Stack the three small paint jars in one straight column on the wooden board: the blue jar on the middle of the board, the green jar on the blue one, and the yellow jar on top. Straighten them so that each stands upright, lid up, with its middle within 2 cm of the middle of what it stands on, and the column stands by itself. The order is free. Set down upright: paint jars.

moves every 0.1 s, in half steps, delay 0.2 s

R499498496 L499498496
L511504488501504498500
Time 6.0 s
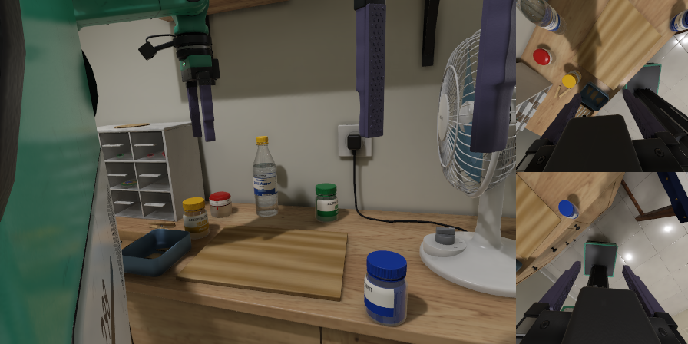C514 R527512305500600500543500410080e546471238 L471521403500600500543500410080e408472363

L528512475501510498500
R499500498 L549520460503518495500
L564528447504524493500
L574534440503528491500
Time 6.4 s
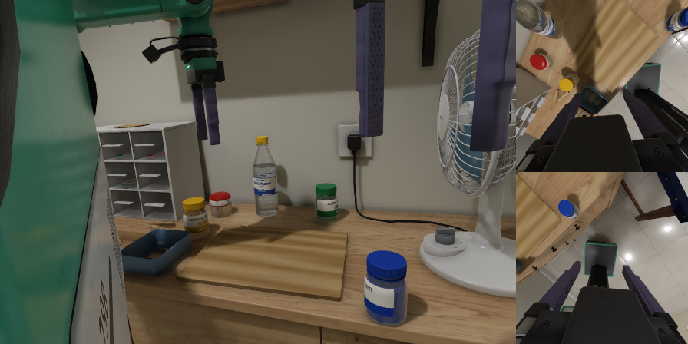C514 R527512305500600500543500410080e546471238 L475523400501600501538500408080e408472364

L577534437501528489500
L576536440501528489500
L576536440501528489500
L577534437500528487500
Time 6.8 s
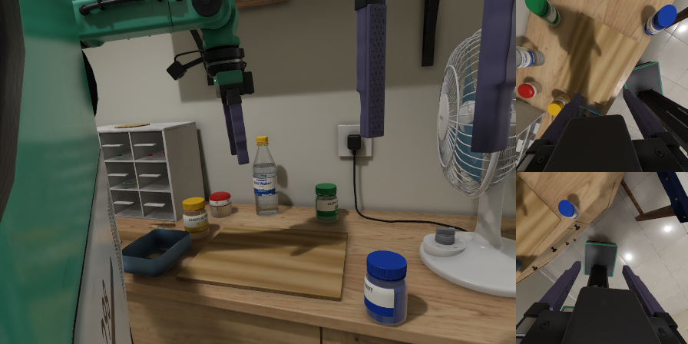C514 R527512305500600500543500410080e546471238 L490530388507600502519500402080e412476369

L577534437498528488500
L577534437499528490500
L577534437499528490500
L579534437498528488500
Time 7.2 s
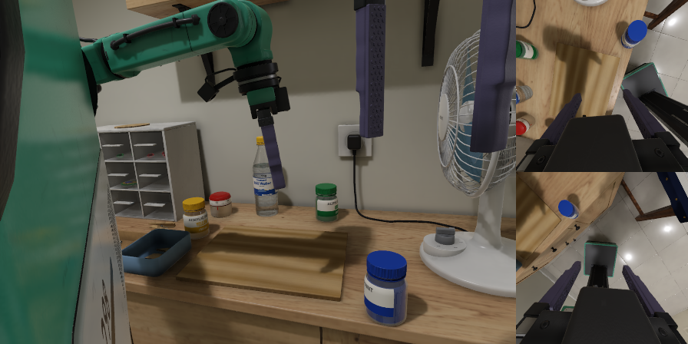C514 R527512305500600500543500410080e546471238 L506538375514599500498500400080e422489378

L579534435498528488500
L575534436499528490500
L573534436499528490500
L565530445499524490500
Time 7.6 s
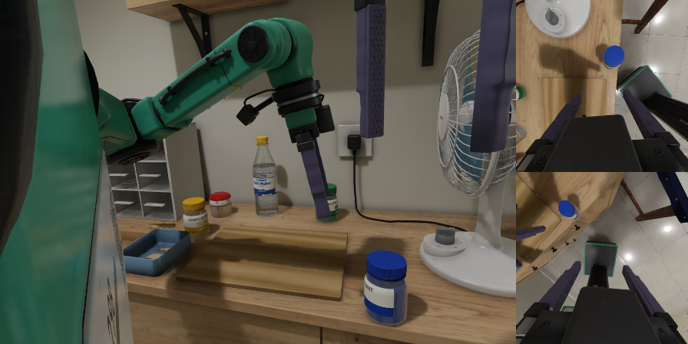C514 R527512305500600500543500410080e546471238 L523546362521598494478499402080e441514381

L550522458500518492500
L530512474498512494500
L511504488
hold
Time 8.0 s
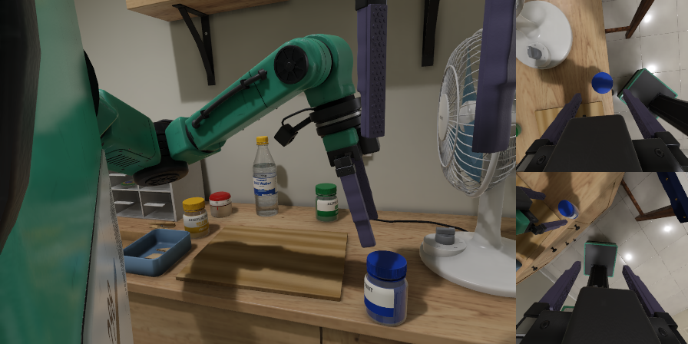C514 R527512305500600500543500410080e546471238 L536552352524596490462500407080e455523378

hold
hold
hold
hold
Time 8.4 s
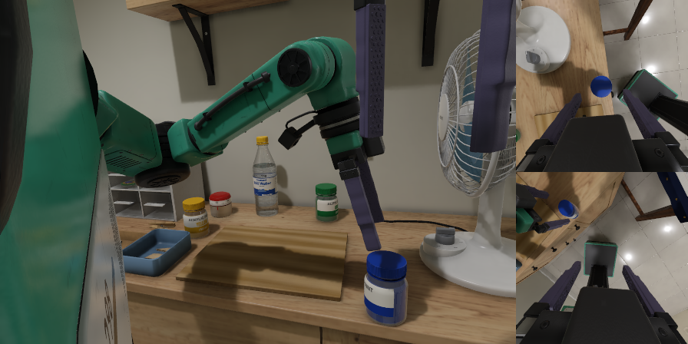C514 R527512305500600500543500410080e546471238 L536552352525596489461500408080e456524377

L497498497
hold
L498498499
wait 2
L503518497
L507542494
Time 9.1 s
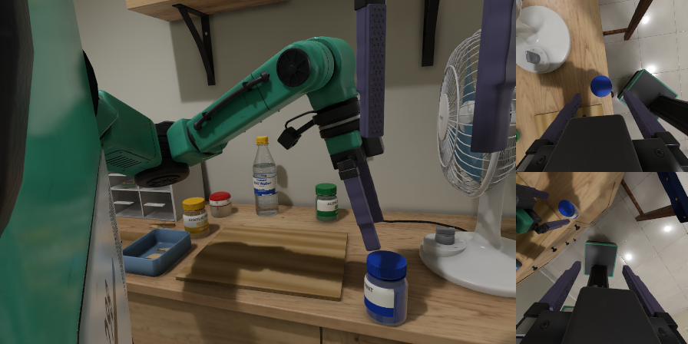C514 R527512305500600500543500410080e546471238 L536552352525596489461500408080e455524378

L510566493
L514578492
L514578492
L512568492
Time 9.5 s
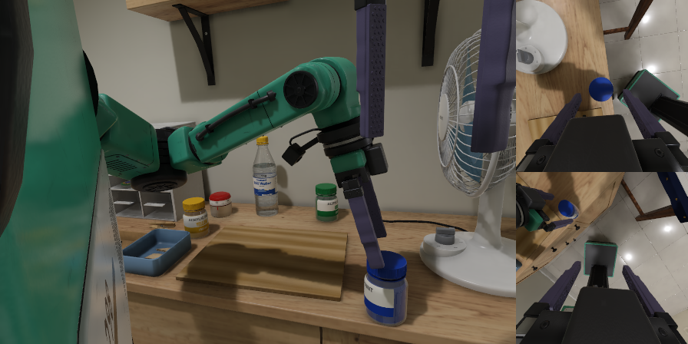C514 R527512305500600500543500410080e546471238 L538560351525596489461499408080e455526376

L509550495
L505532496
L501514498
L499504498
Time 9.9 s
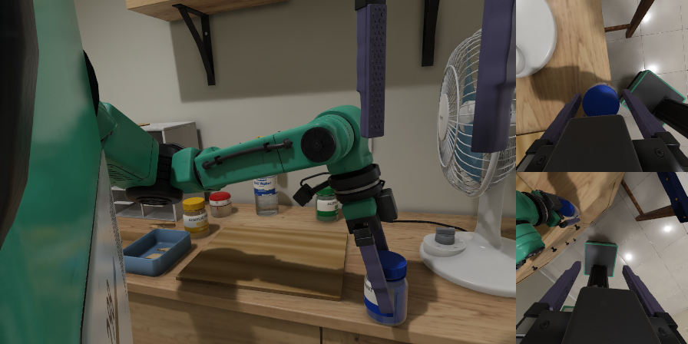C514 R527512305500600500543500410080e546471238 L541575350525596489461499408080e455531374

hold
L499498498500500500460
L499498498500500500460
L499498498502500499460
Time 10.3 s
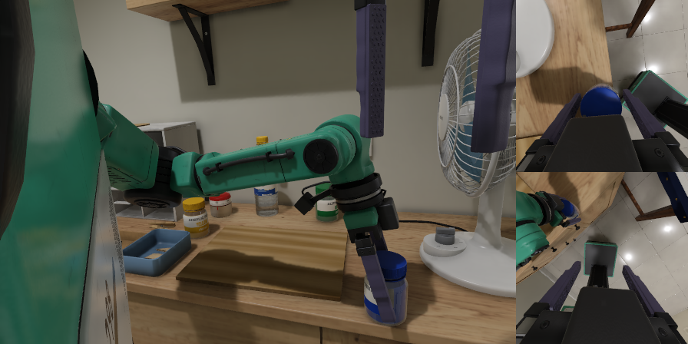C514 R527512305500600500543500410080e546471238 L541577350525596489461500408080e454531373

L498498499502500499460
L498498499500500500490
L498498499500500500490
L499498498500500500490
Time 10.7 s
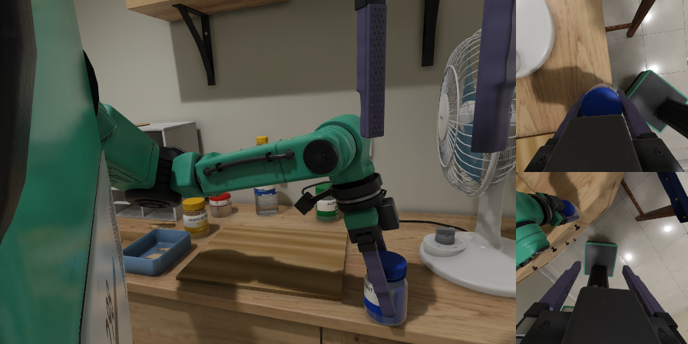C514 R527512305500600500543500410080e546471238 L541577350525596490461500408057e455532373

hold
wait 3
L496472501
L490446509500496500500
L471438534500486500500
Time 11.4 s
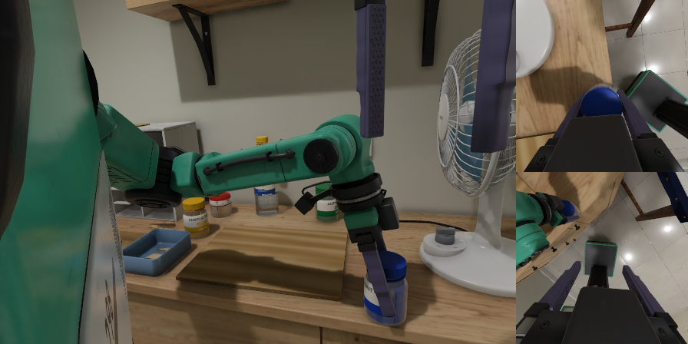C514 R527512305500600500543500410080e546471238 L541577350525596489461500408057e455531373

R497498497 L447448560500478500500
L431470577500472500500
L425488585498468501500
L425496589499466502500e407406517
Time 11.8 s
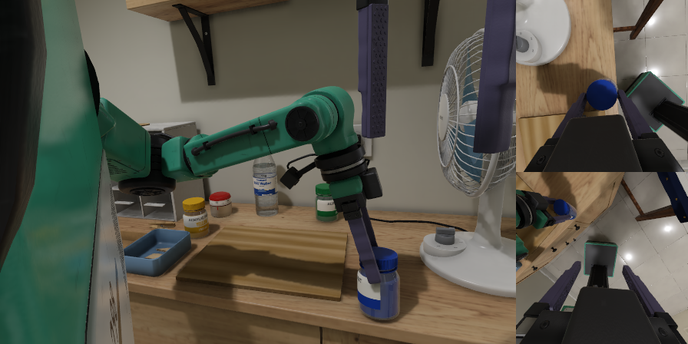C514 R527512304500600500543500410080e546471238 L535566357527596492470500405059e448526377

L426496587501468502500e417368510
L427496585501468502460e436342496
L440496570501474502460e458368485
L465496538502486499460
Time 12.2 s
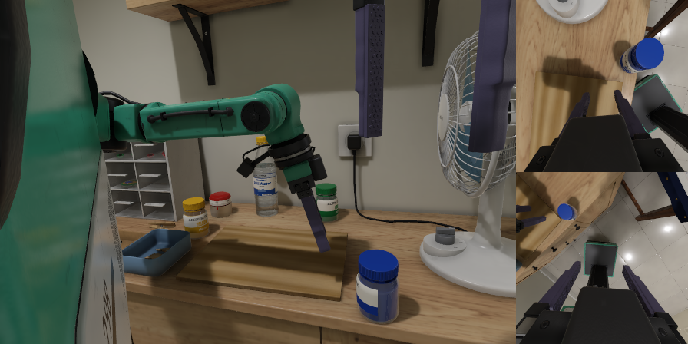C514 R527512305500600500543500410080e546471238 L520565376528596498493499400047e429505381

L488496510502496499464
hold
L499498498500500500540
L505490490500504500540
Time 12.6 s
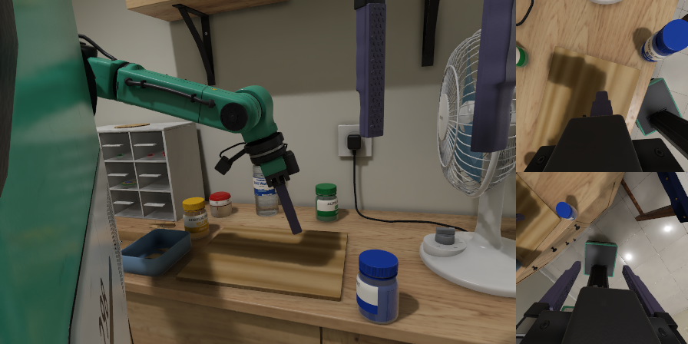C514 R527512305500600500543500410080e546471238 L512564385528596501505500400000e424486378

L513474475500510500540
L526462455500516500540
L538456438502522499540
L546462430500528500500
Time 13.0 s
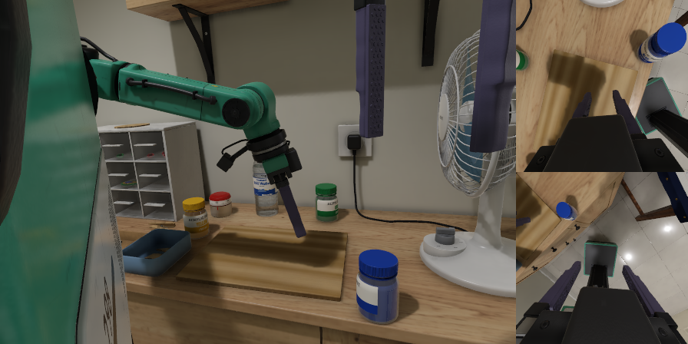C514 R527512305500600500543500410080e546471238 L514562383528596500502500400040e424488379

L551468426500530500500
L556478421500532500500
L555486419502534501500
L545492428502528499500
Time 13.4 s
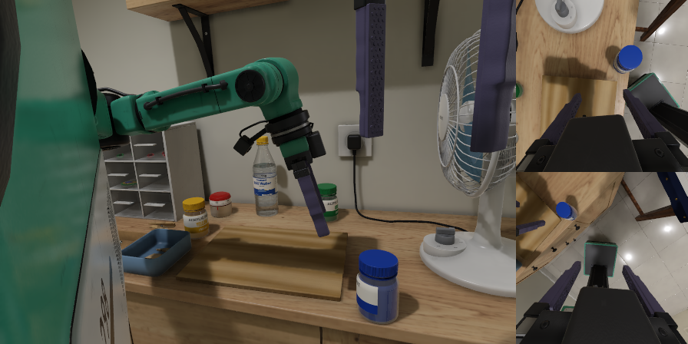C514 R527512305500600500543500410080e546471238 L523554369528596495484500401080e434512381

L533496444500520500500
L519498465500514500500
L508498485
hold
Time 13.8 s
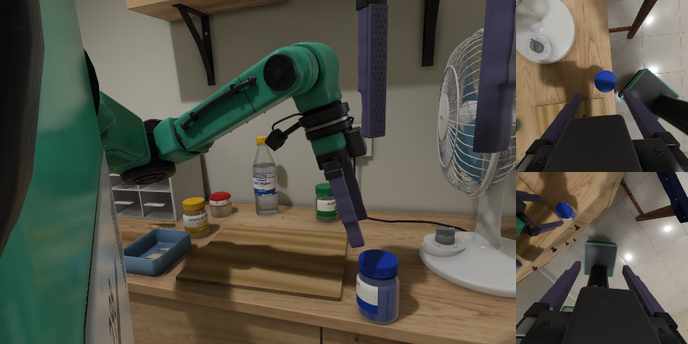C514 R527512305500600500543500410080e546471238 L533553355525596490464500407080e451523378

hold
L498502499
L503518495
L507540494
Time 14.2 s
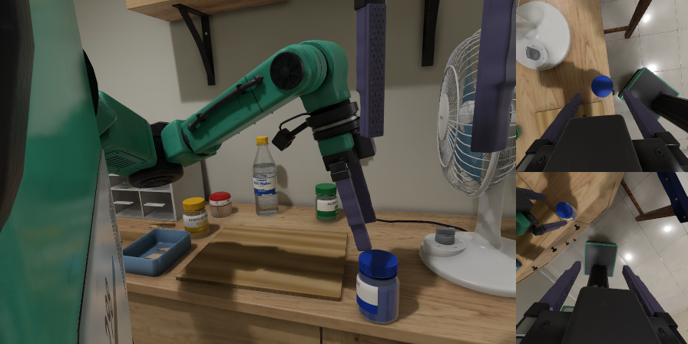C514 R527512305500600500543500410080e546471238 L534553353525596490461500408080e453524378

L512564492
L516578491
L516576491
L512566492
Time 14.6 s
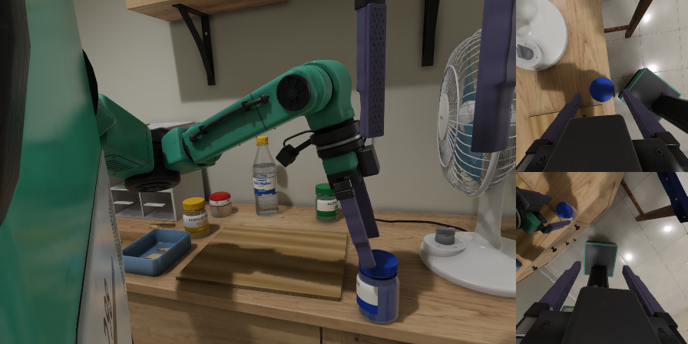C514 R527512305500600500543500410080e546471238 L536561352525596490461500408080e452526377

L508548493
L505530494
L503514497
hold
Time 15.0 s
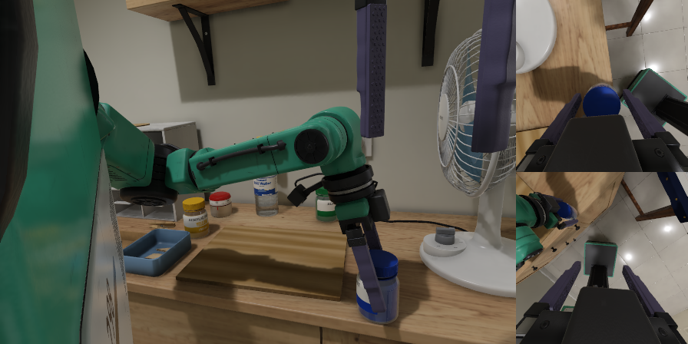C514 R527512305500600500543500410080e546471238 L539575351525596490461500408080e452531374

hold
L498498499499500498460
L498498499499500498460
L499498496500500500460
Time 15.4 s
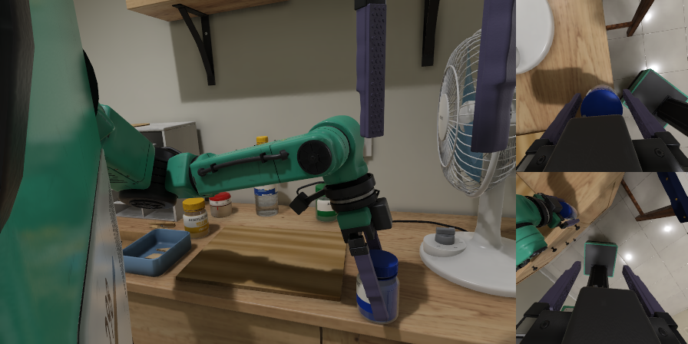C514 R527512305500600500543500410080e546471238 L539577351525596490461500408080e452532373

L499498498500500500490
L499498498500500500490
L499498498500500500490
hold
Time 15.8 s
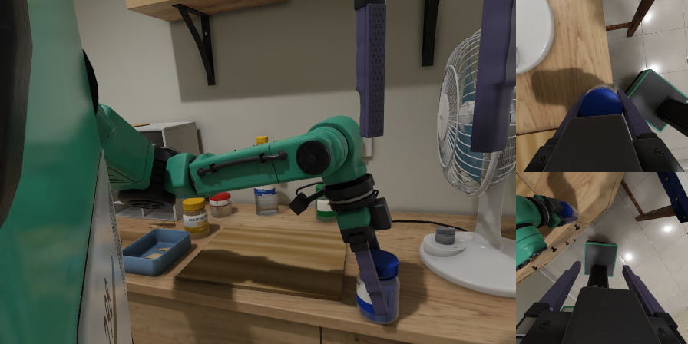C514 R527512305500600500543500410080e546471238 L539577351526596489461500408057e452532373

hold
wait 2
L496472501500498500500
L492446507500496500500
L472440531500488500500
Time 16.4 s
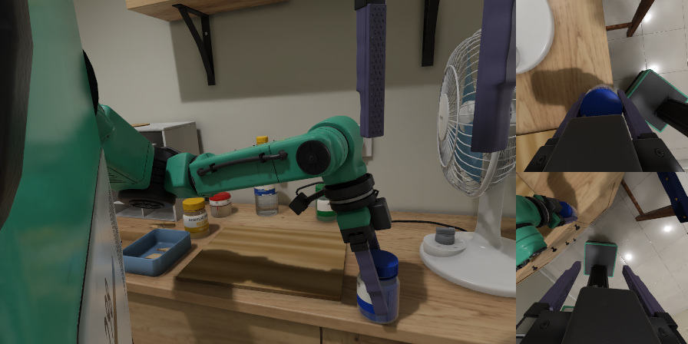C514 R527512305500600500543500410080e546471238 L539577351525596489461500408058e452532373

L451450559500478500500
L436468578500472500500
L430486586501468502500
L428494586501466502500
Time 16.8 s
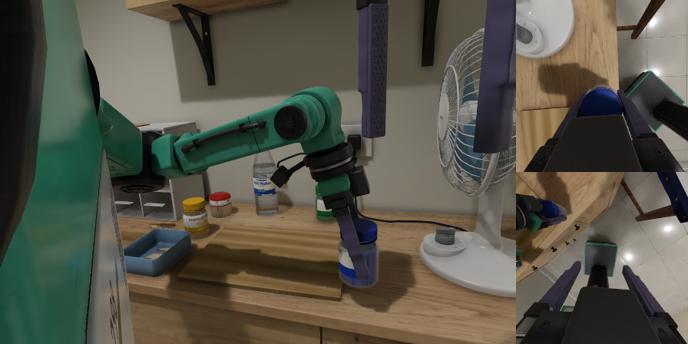C514 R527512305500600500543500410080e546471238 L532566360527596492472500404058e446526377

L429496584501468502500
L430496581501470502500e445324498
L432494581500470500500e467336481
L431494583502466499500e476380470
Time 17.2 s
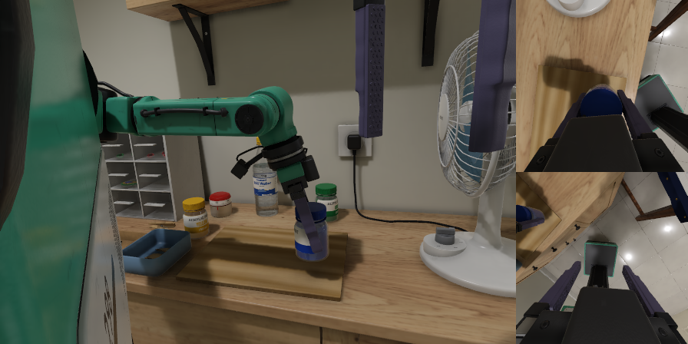C514 R527512305500600500543500410080e546471238 L518566378528596498495500400058e428505381

L431498583502468499500
L446512562501476502500
L466524539501484502500
L484520515
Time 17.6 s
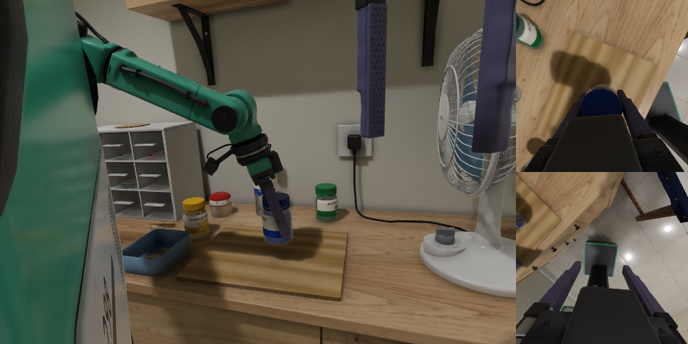C514 R527512305500600500543500410080e546471238 L504566396528596505518500402058e422477375

L495506504
hold
hold
hold
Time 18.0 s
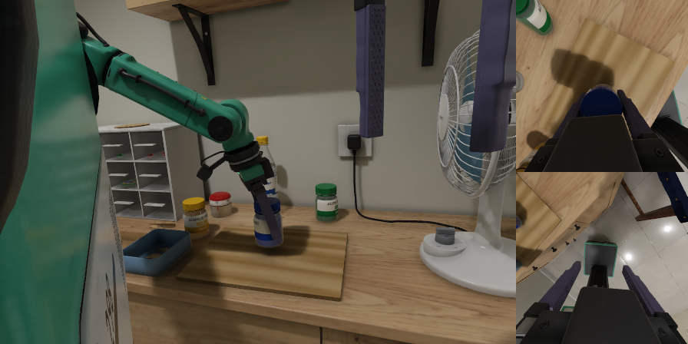C514 R527512305500600500543500410080e546471238 L501569399527596506523500403058e422476375

L497498497
L497502497
L499514496
L499522496
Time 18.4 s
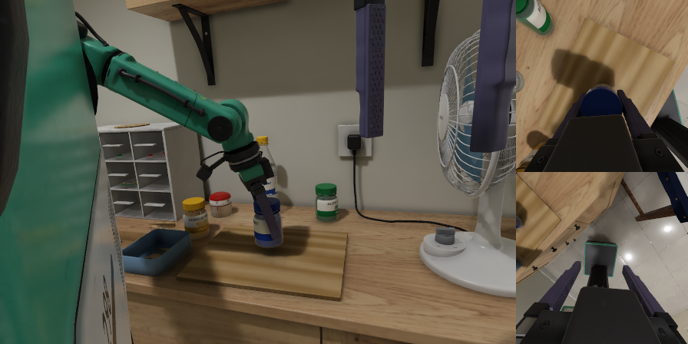C514 R527512305500600500543500410080e546471238 L501570399527596506523500403058e422476375

L499522496
L499514498
L499508498
L499504498500500500522
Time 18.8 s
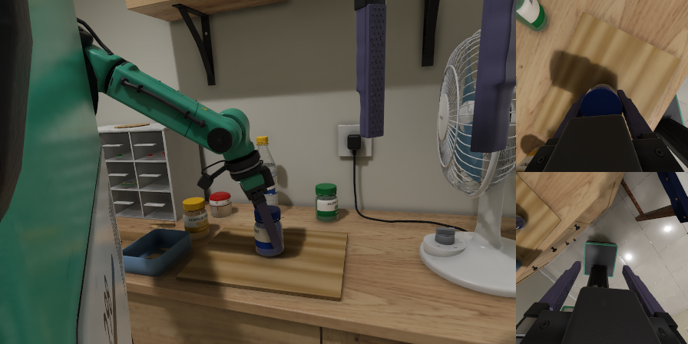C514 R527512305500600500543500410080e546471238 L501574399527596506523500403058e422479376

hold
hold
hold
hold
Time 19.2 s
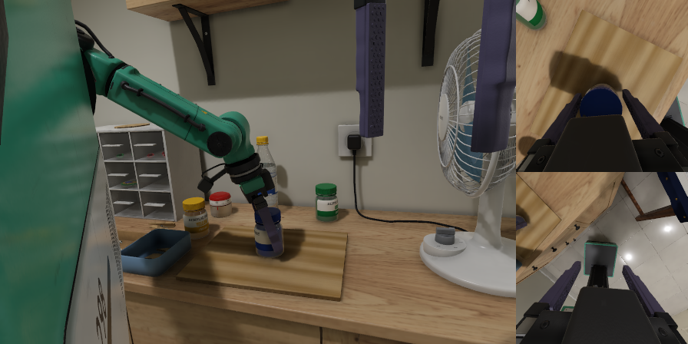C514 R527512305500600500543500410080e546471238 L501575399527596506523500403080e423480377

hold
hold
hold
hold
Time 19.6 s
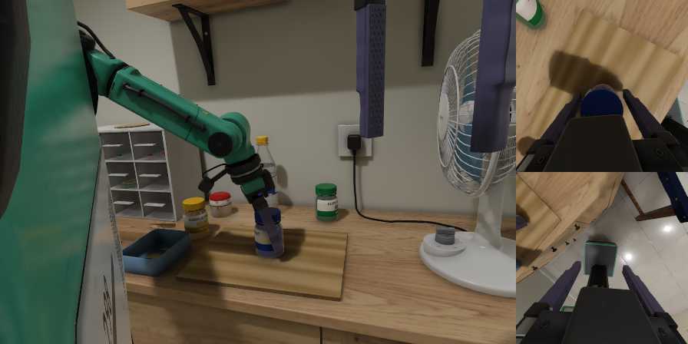C514 R527512305500600500543500410080e546471238 L501576399527596506523500403080e423480377

L499498496
hold
hold
hold
L495474497
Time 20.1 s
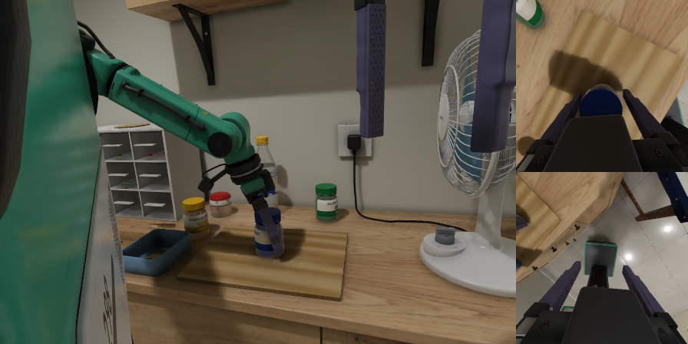C514 R527512305500600500543500410080e546471238 L501576399527596506523500403080e423480377

L489448497
L484422494
L481404493501500498500
L492396507502498493500
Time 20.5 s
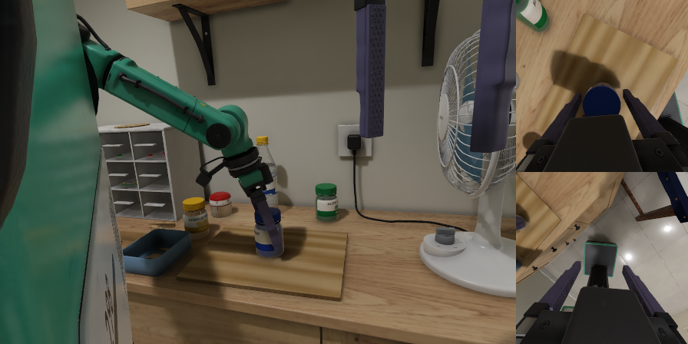C514 R527512305500600500543500410080e546471238 L500570399527596506523500403080e422476375

L509400524503496489500
L533412547503492482500
L551428564505490475500
L562450575508488470500
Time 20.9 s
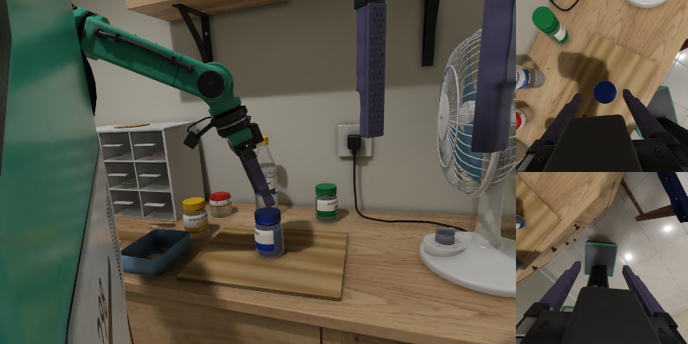C514 R527512304500600500543500410080e546471238 L499550401531595509525501403080e416467367

L566472580511488467500
L565502579511488467500
L563530577514488469500
L557550573514488471500
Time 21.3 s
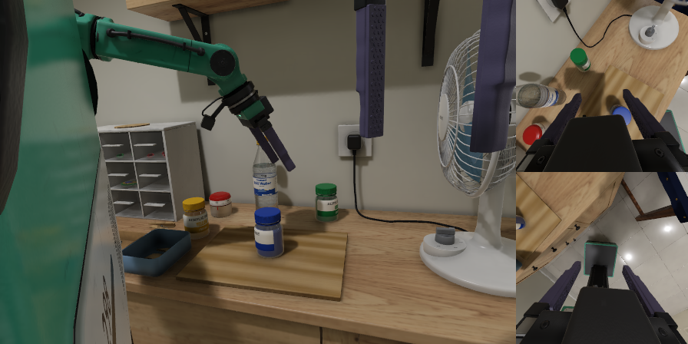C514 R527512305500600500543500410080e546471238 L511539416548586516532500405080e417473371

L551560566513488473500
L540554551510490478500
L529540535507494483500
L513520517505496490500
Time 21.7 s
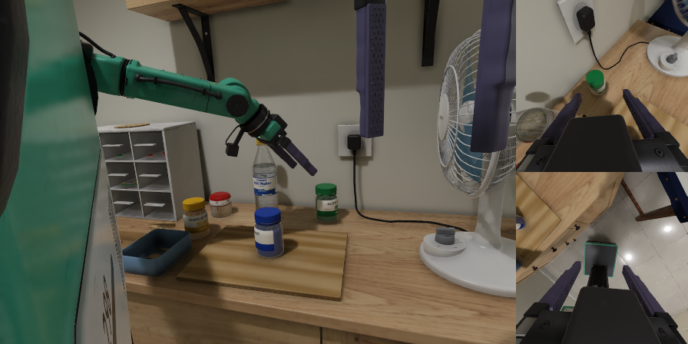C514 R527512305500600500543500410080e546471238 L523548432563573527540500408080e423487378

hold
L499498496
L499498496502500499500
hold
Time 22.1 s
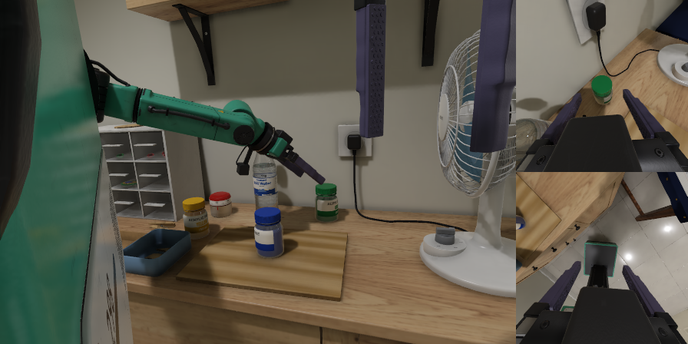C514 R527512305500600500543500410080e546471238 L527554437567567531543499410080e425495380

hold
L511514503
L523532508
L534552515
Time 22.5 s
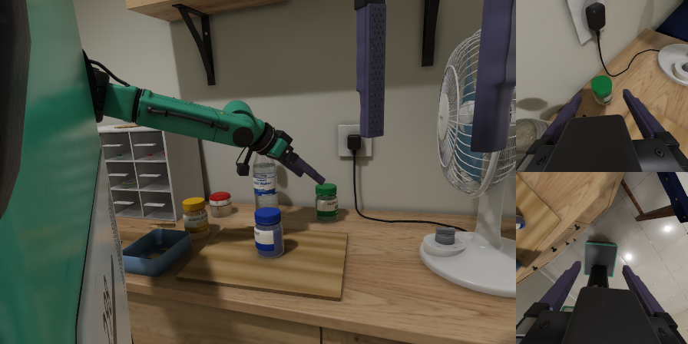C514 R527512305500600500543500410080e546471238 L527554437567567532543500410080e425495380

L541562519
L541564517
L536556514
L526538511
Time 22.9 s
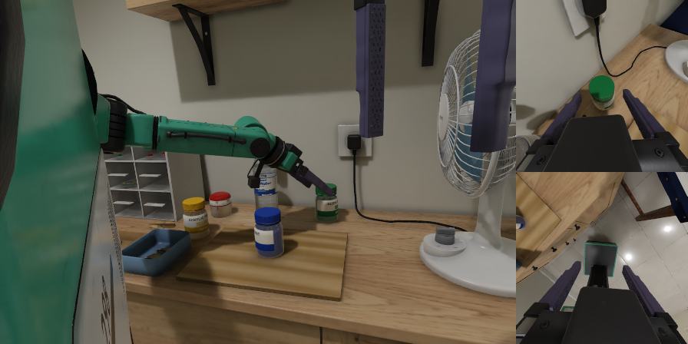C514 R527512305500600500543500410080e546471238 L534565441567567531542499409080e433512380

L516524506
L507510502
hold
hold
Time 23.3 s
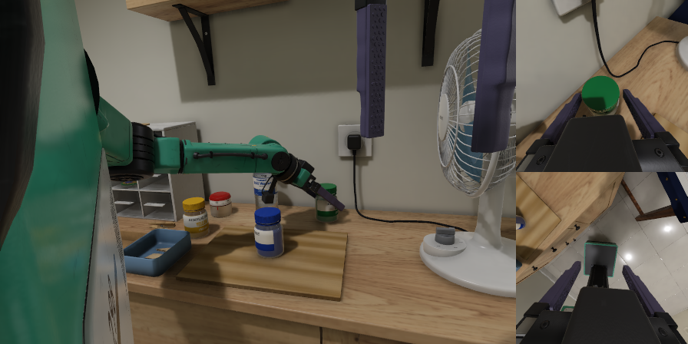C514 R527512305500600500543500410080e546471238 L540574443567567531542499409080e442521379

L499498496500500500460
L499496496500500500460
L499496496500500500460
L498498499502500499460
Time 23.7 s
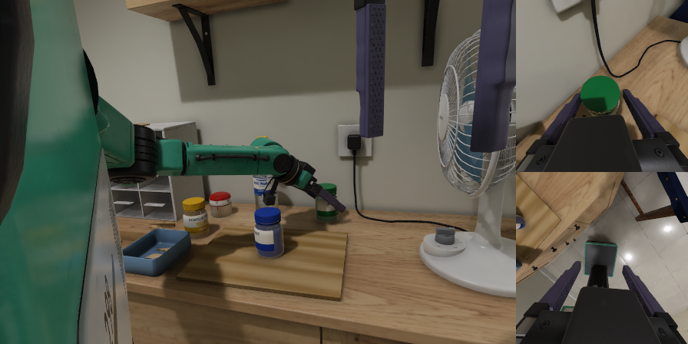C514 R527512305500600500543500410080e546471238 L541575444567567531543500410069e443522379

L498496499502500499490
L499498498500500500490
L499498498500500500490
hold
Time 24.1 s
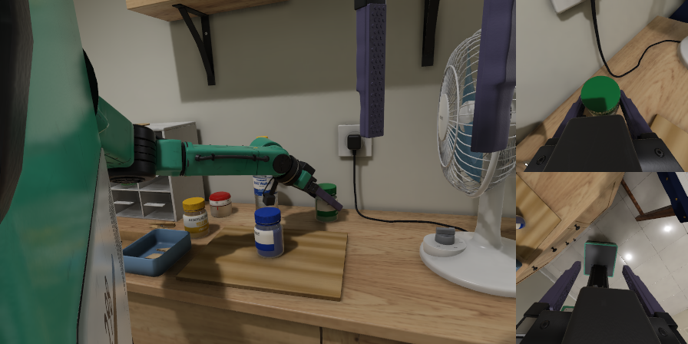C514 R527512305500600500543500410080e546471238 L541575444567567532543500410057e442522379

hold
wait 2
L496474495
L493448492
L484424480500506500500
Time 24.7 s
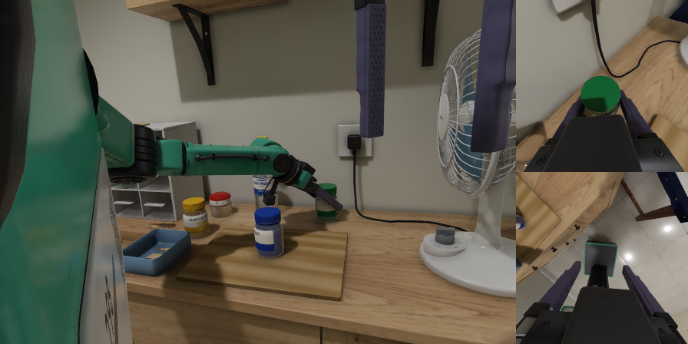C514 R527512305500600500543500410080e546471238 L541575444568567532543500410058e442522379

L472414462500514500500
L457420446500522500500
L449430434500526500500
L447438428500528500500
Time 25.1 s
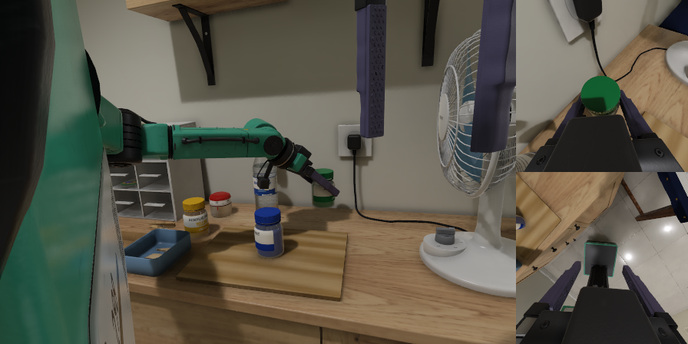C514 R527512305500600500543500410080e546471238 L537562440568567529539500408058e435513381

L447440426500530500500
L442444424498530501500
L439448422498530501500
L438458420500532500500
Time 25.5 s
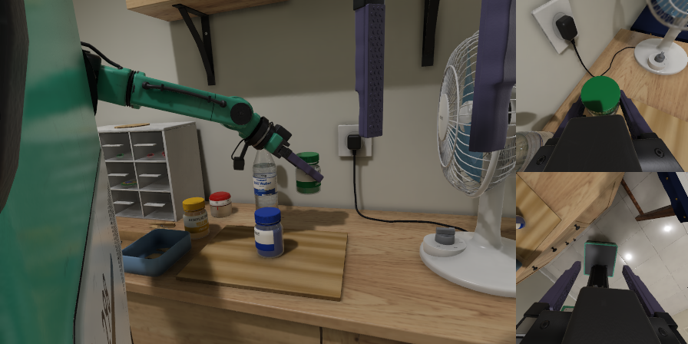C514 R527512305500600500543500410080e546471238 L527549426573567516521501402058e423486378

L436470419500532500500
L434484418498534501500
L436498419498532501500
L454514439500524500500
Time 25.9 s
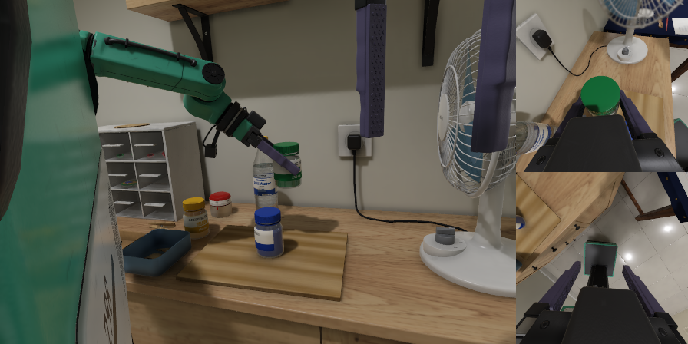C514 R527512305500600500543500410080e546471238 L514541410574567500500501400058e412476369

L475524464500514500500
L489518483498508501500
L496506493
hold
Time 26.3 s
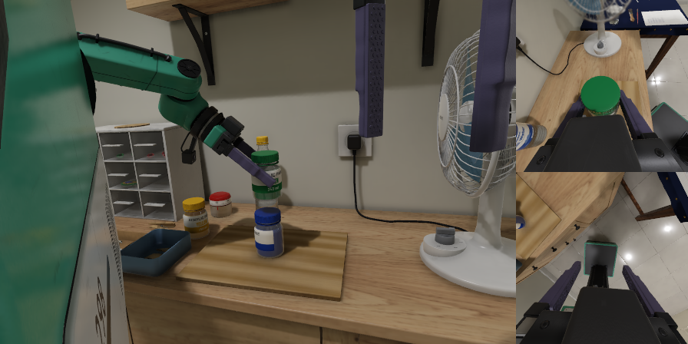C514 R527512305500600500543500410080e546471238 L504543398573567488483501401058e405476363

hold
hold
hold
L499508498
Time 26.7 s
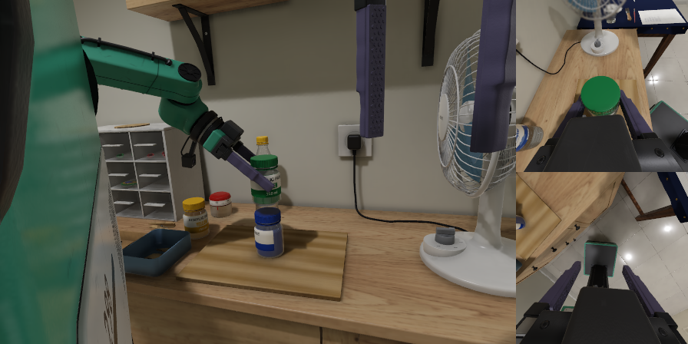C514 R527512305500600500543500410080e546471238 L503545397573567486481500402058e405477363

L499520498
L499524498
L498518499
L497512497
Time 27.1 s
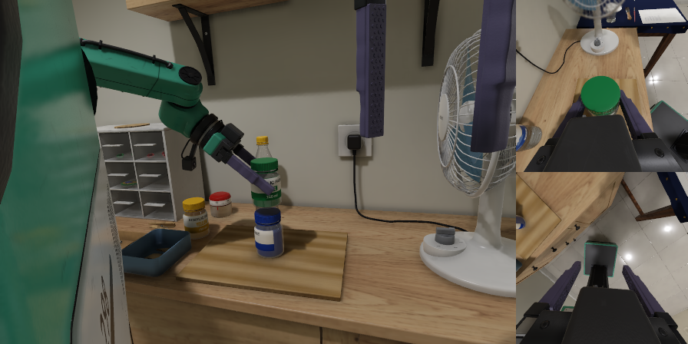C514 R527512305500600500543500410080e546471238 L503547397573567486481499402058e405477364

L499506496502500499523
hold
hold
hold
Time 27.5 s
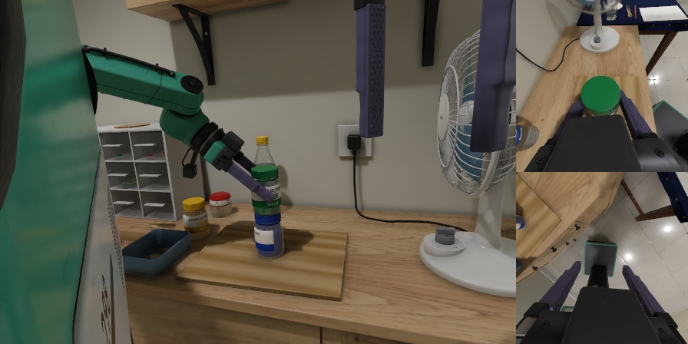C514 R527512305500600500543500410080e546471238 L503550398573567486481500402058e406478365

hold
hold
hold
L485478500
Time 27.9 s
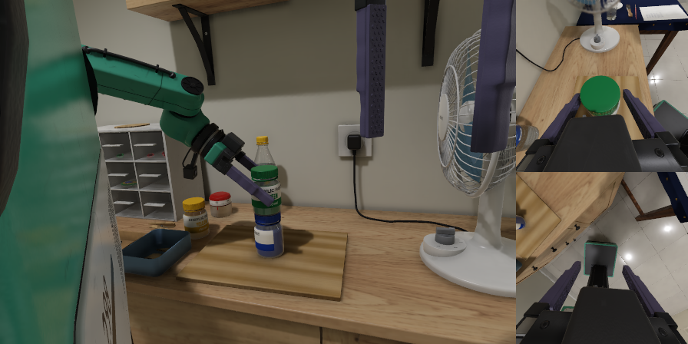C514 R527512305500600500543500410080e546471238 L503551398573567486481500402080e406478365

L468454503
L452430506e465496460
L438422510501500502500e460508456
L423440527500492508500e465510458
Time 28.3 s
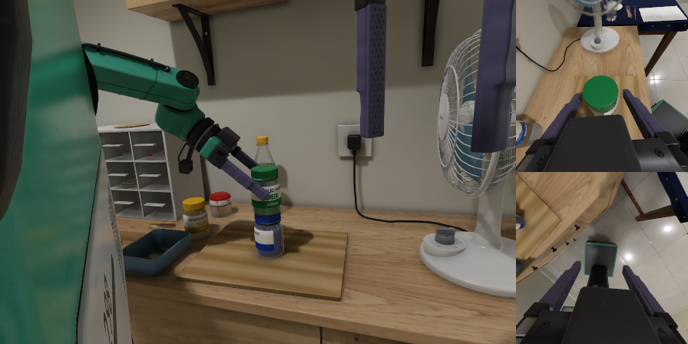C514 R527512305500600500543500410080e546471238 L500546398573567487482500402080e404477362

L413472543500486515500
L410508556502480520500
L412536562502476527500
L413548564500472529500
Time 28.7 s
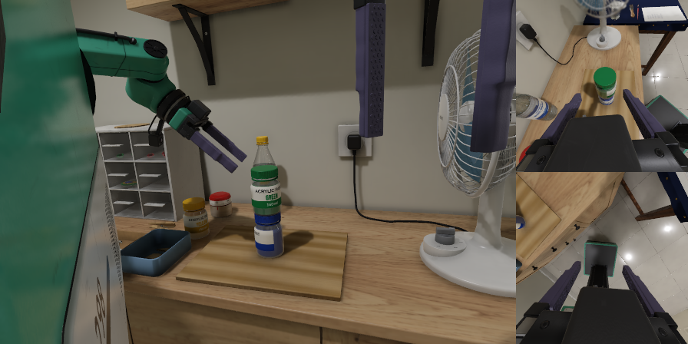C514 R526512304500600500543500410080e546471238 L485534404570571491487500401080e397478353

L413550564500472529500
L412550562498472530500
L414548561498474528500
L428540551499478523500e525490526
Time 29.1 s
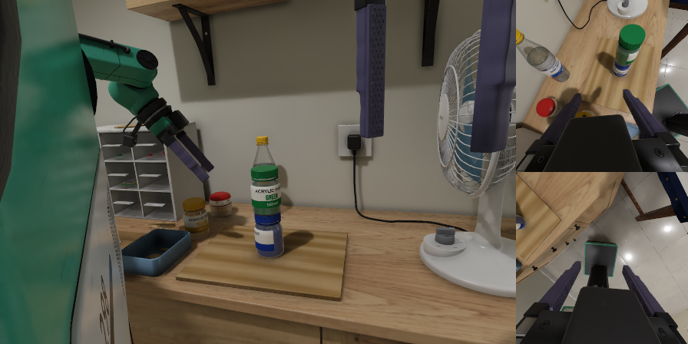C514 R527512305500600500543500410080e546471238 L466544417556583503506500400080e398474353

L446528537499482519500
L470514517500490513500
L489504503
hold
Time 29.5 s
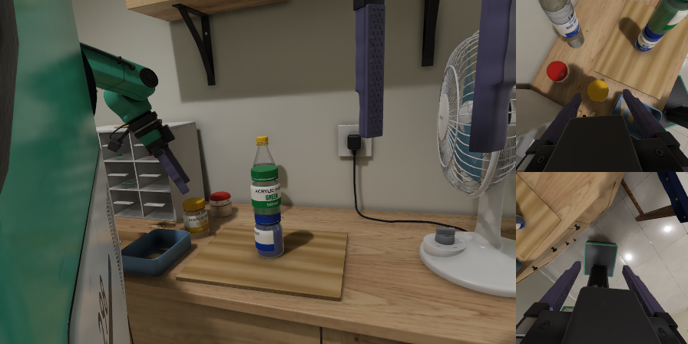C514 R527512305500600500543500410080e546471238 L452552428540591509521500402080e402472358

hold
L506518498
L513540500
L518562503
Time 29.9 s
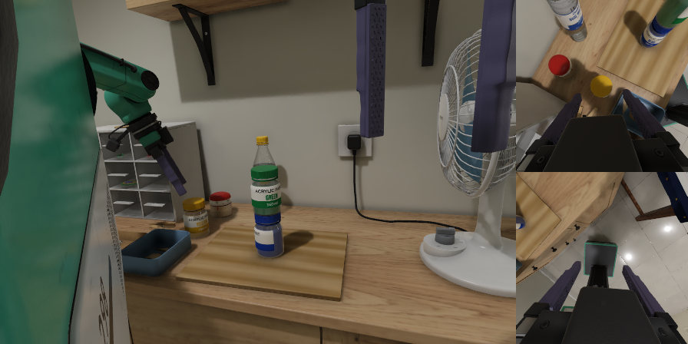C514 R527512305500600500543500410080e546471238 L450553429538592509523500403080e403472358

L520576504
L522576504
L520564502
L513546500
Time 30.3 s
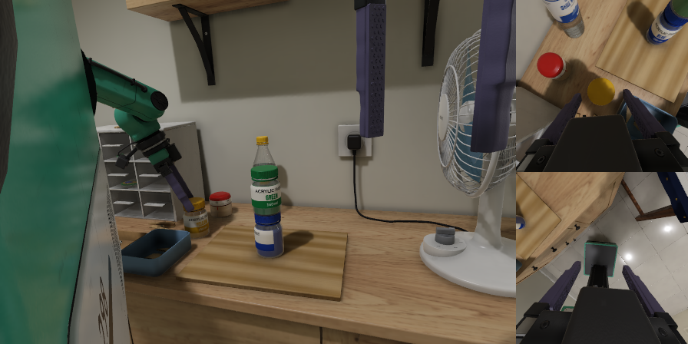C514 R527512305500600500543500410080e546471238 L454565430538592509523500403080e406476364

L506528500
L502512499
hold
hold
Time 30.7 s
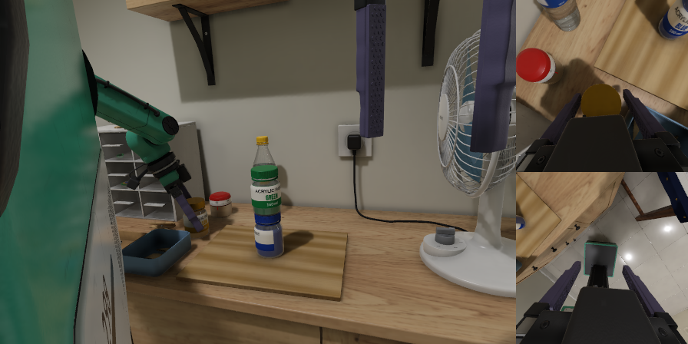C514 R527512305500600500543500410080e546471238 L457576431538592509523500403080e409481368

L499498498500500500460
L499498498500500500460
L499498498500500500460
L499496498500500500490
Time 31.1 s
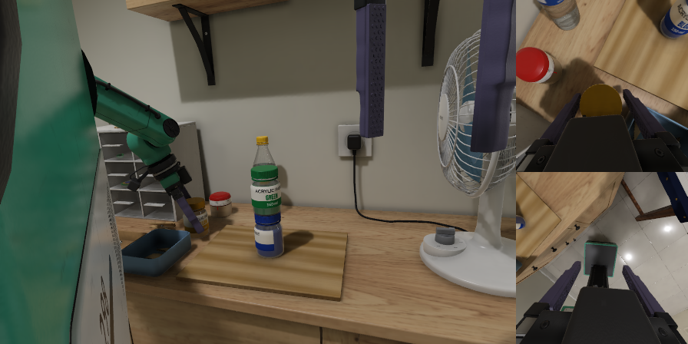C514 R527512305500600500543500410080e546471238 L457577431538592509523500403079e409481369

L499496498502500499490
L499496496502500499490
L499496496
hold
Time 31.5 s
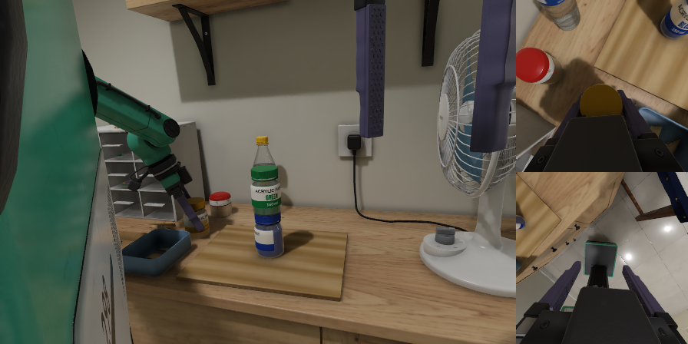C514 R527512305500600500543500410080e546471238 L457577431538592509523500403058e409481369

hold
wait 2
L499472498
L503446495
L511422486500504500500
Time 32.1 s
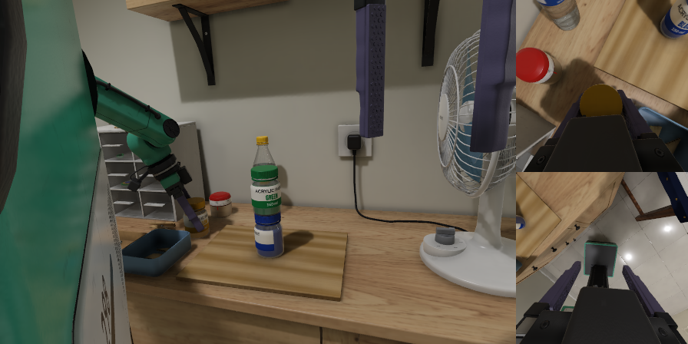C514 R527512305500600500543500410080e546471238 L457577431538592509523500403058e409481368

L522408477499506498500
L535404471499510498500
L545408463500514500500
L549412462498514501500e500476485
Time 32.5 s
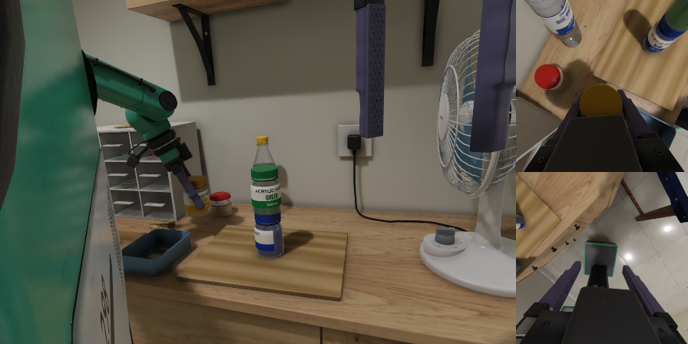C514 R527512305500600500543500410080e546471238 L461560428538592509520501402058e406475364

L549412460498514499500
L549412460499514498500
L550412458499514498500
L554416457500514500500
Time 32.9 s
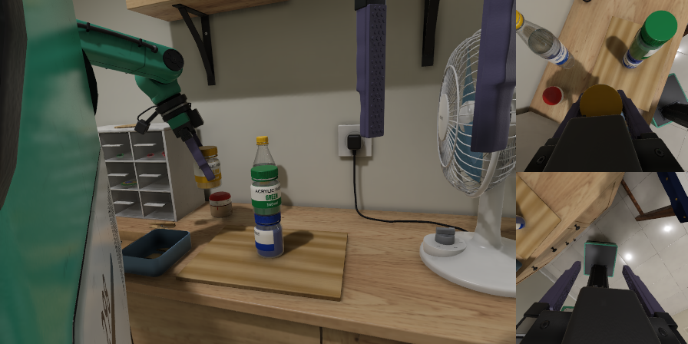C514 R527512305500600500543500410080e546471238 L471542421539592504510500401058e405470360

L559422453499516498500
L565434447499518498500
L571446443498520499500e521502523
L576470440498522501500e528506529
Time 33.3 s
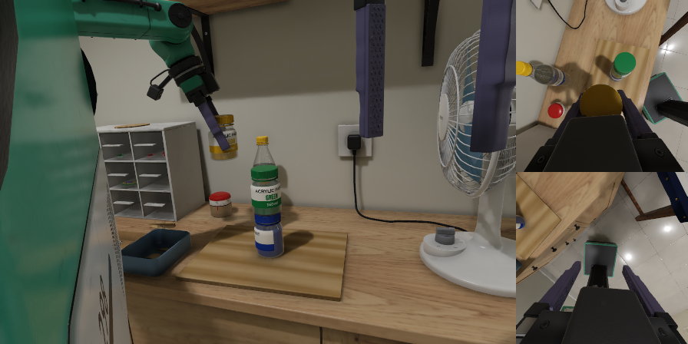C514 R527512305500600500543500410080e546471238 L482525412539592501500501400058e406469359

L576492440499522498500e529512533
L559514453499518498500
L534524469499510498500
L514518485
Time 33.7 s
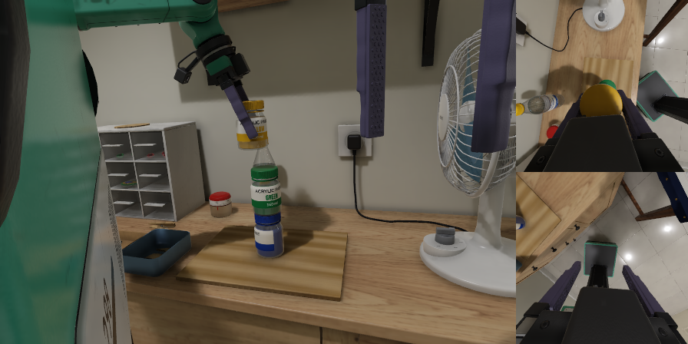C514 R527512305500600500543500410080e546471238 L498521400538592494485500401058e411470365

hold
hold
hold
L499508496
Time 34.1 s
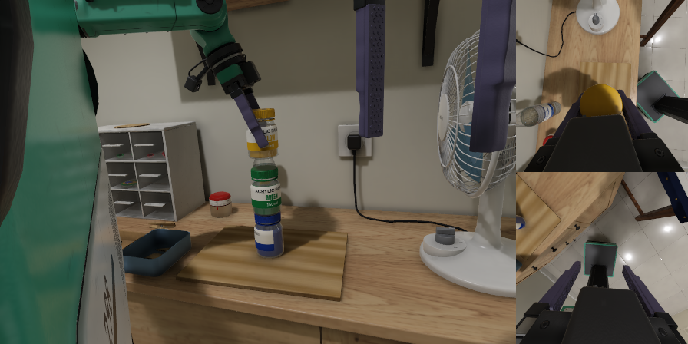C514 R527512305500600500543500410080e546471238 L501525398538592493482500402058e412471367

L499520496
L499522496
L499516498
L497510497
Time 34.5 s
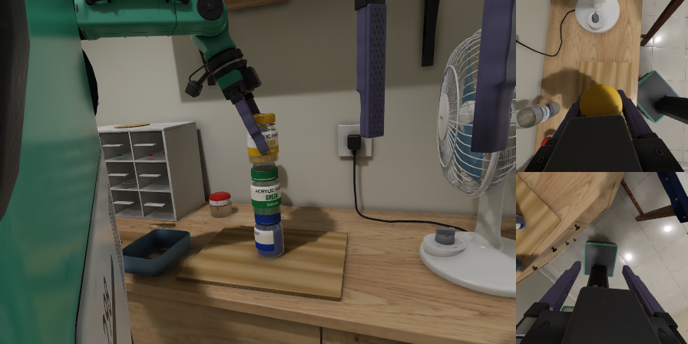C514 R527512305500600500543500410080e546471238 L501528398538592493482500402058e412471367

L499508496500502500522
hold
L499500496500500500500
hold
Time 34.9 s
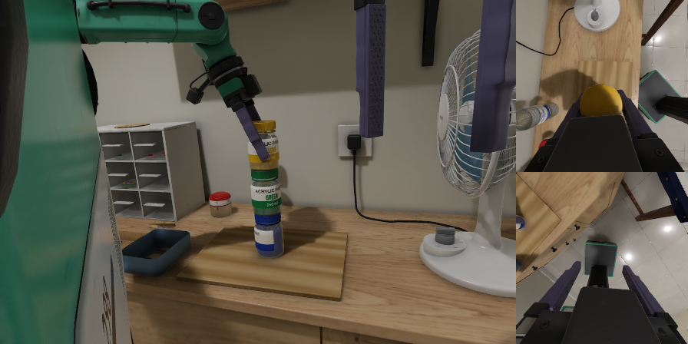C514 R527512305500600500543500410080e546471238 L501530398538592493481500402060e412472367

L498498499
hold
hold
hold
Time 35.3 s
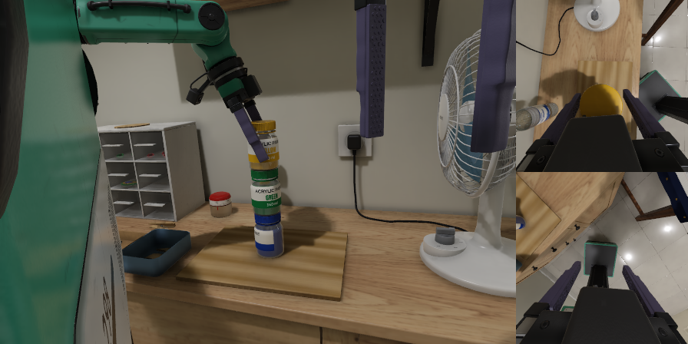C514 R527512305500600500543500410080e546471238 L501530398538592493482500402080e413472367

L493478498
L487454500
L479428500
L470414503
L459408504e489488483
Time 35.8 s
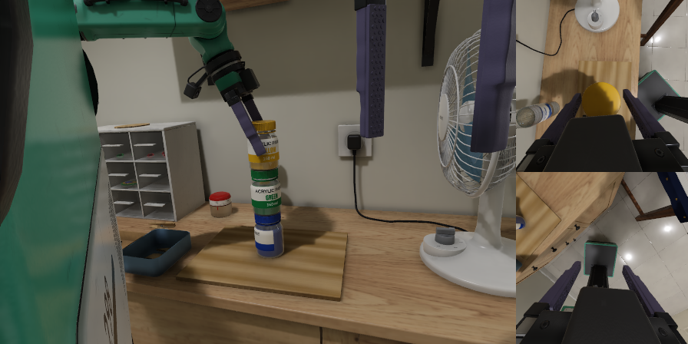C514 R527512305500600500543500410080e546471238 L500526398538592493482500402080e412471366

L448414507e488486481
L432428510
L422446511
L428464511
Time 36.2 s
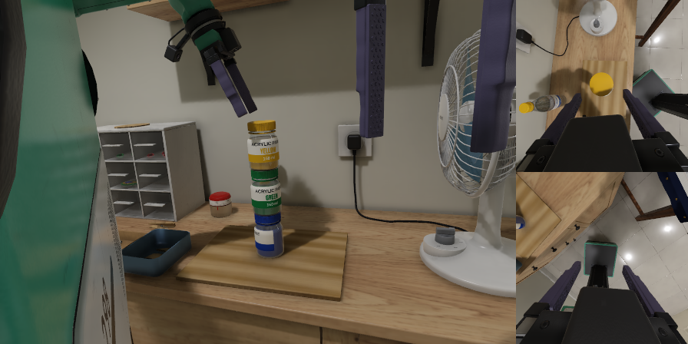C514 R527512305500600500543500410080e546471238 L492508400539592493482500402080e409469363

L446476508
L471486502
hold
hold
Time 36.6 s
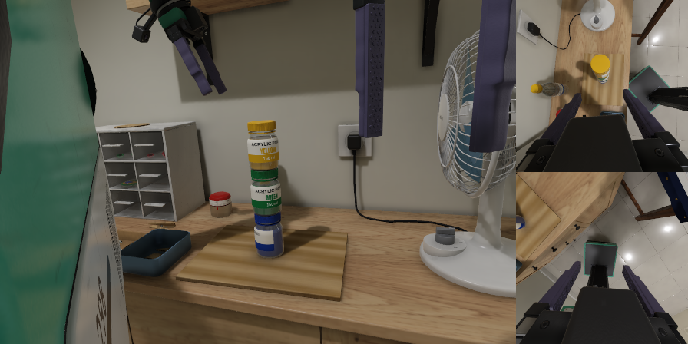C514 R526512305500600500543500410080e546471238 L478500402539592493482500402080e404469358

hold
L497498497
hold
hold
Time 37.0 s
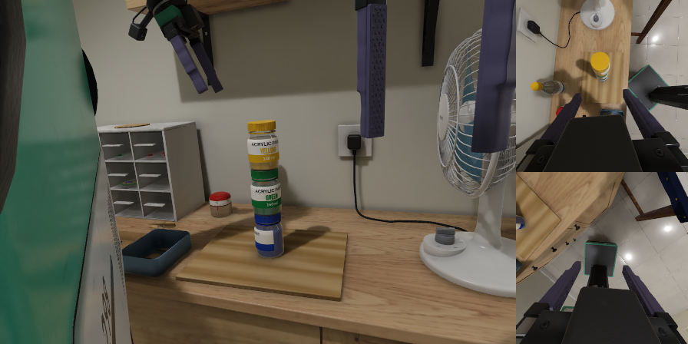C514 R527512305500600500543500410080e546471238 L477499402538592493482500402080e404469358

hold
hold
hold
hold
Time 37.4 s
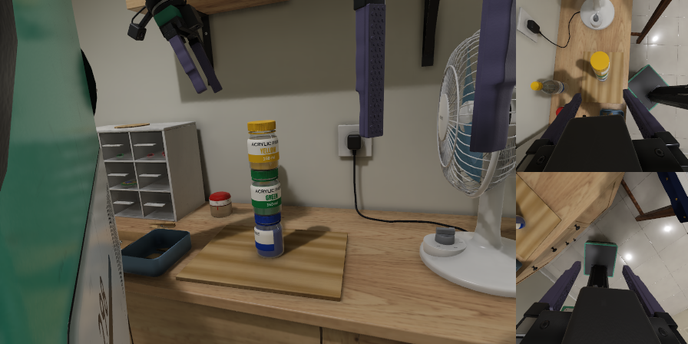C514 R527512305500600500543500410080e546471238 L477499402538592493482500402080e404469358

hold
hold
hold
hold
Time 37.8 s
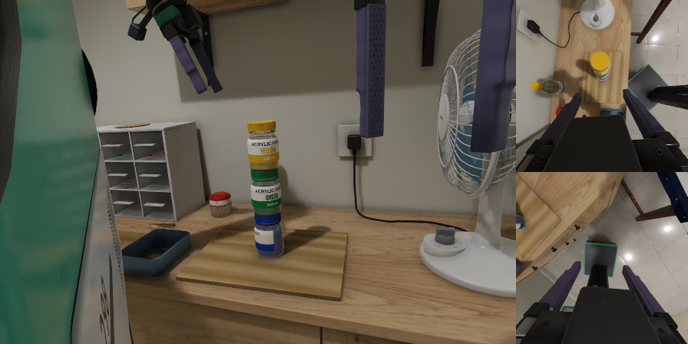C514 R527512305500600500543500410080e546471238 L477499402538592493482500402080e404469358

hold
hold
hold
hold
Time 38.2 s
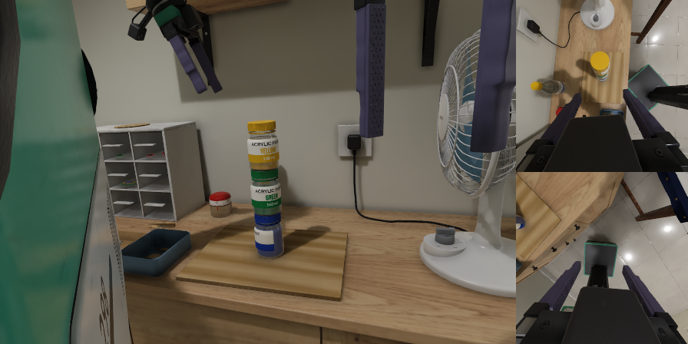C514 R527512305500600500543500410080e546471238 L477499402538592493482500402080e404469358

done
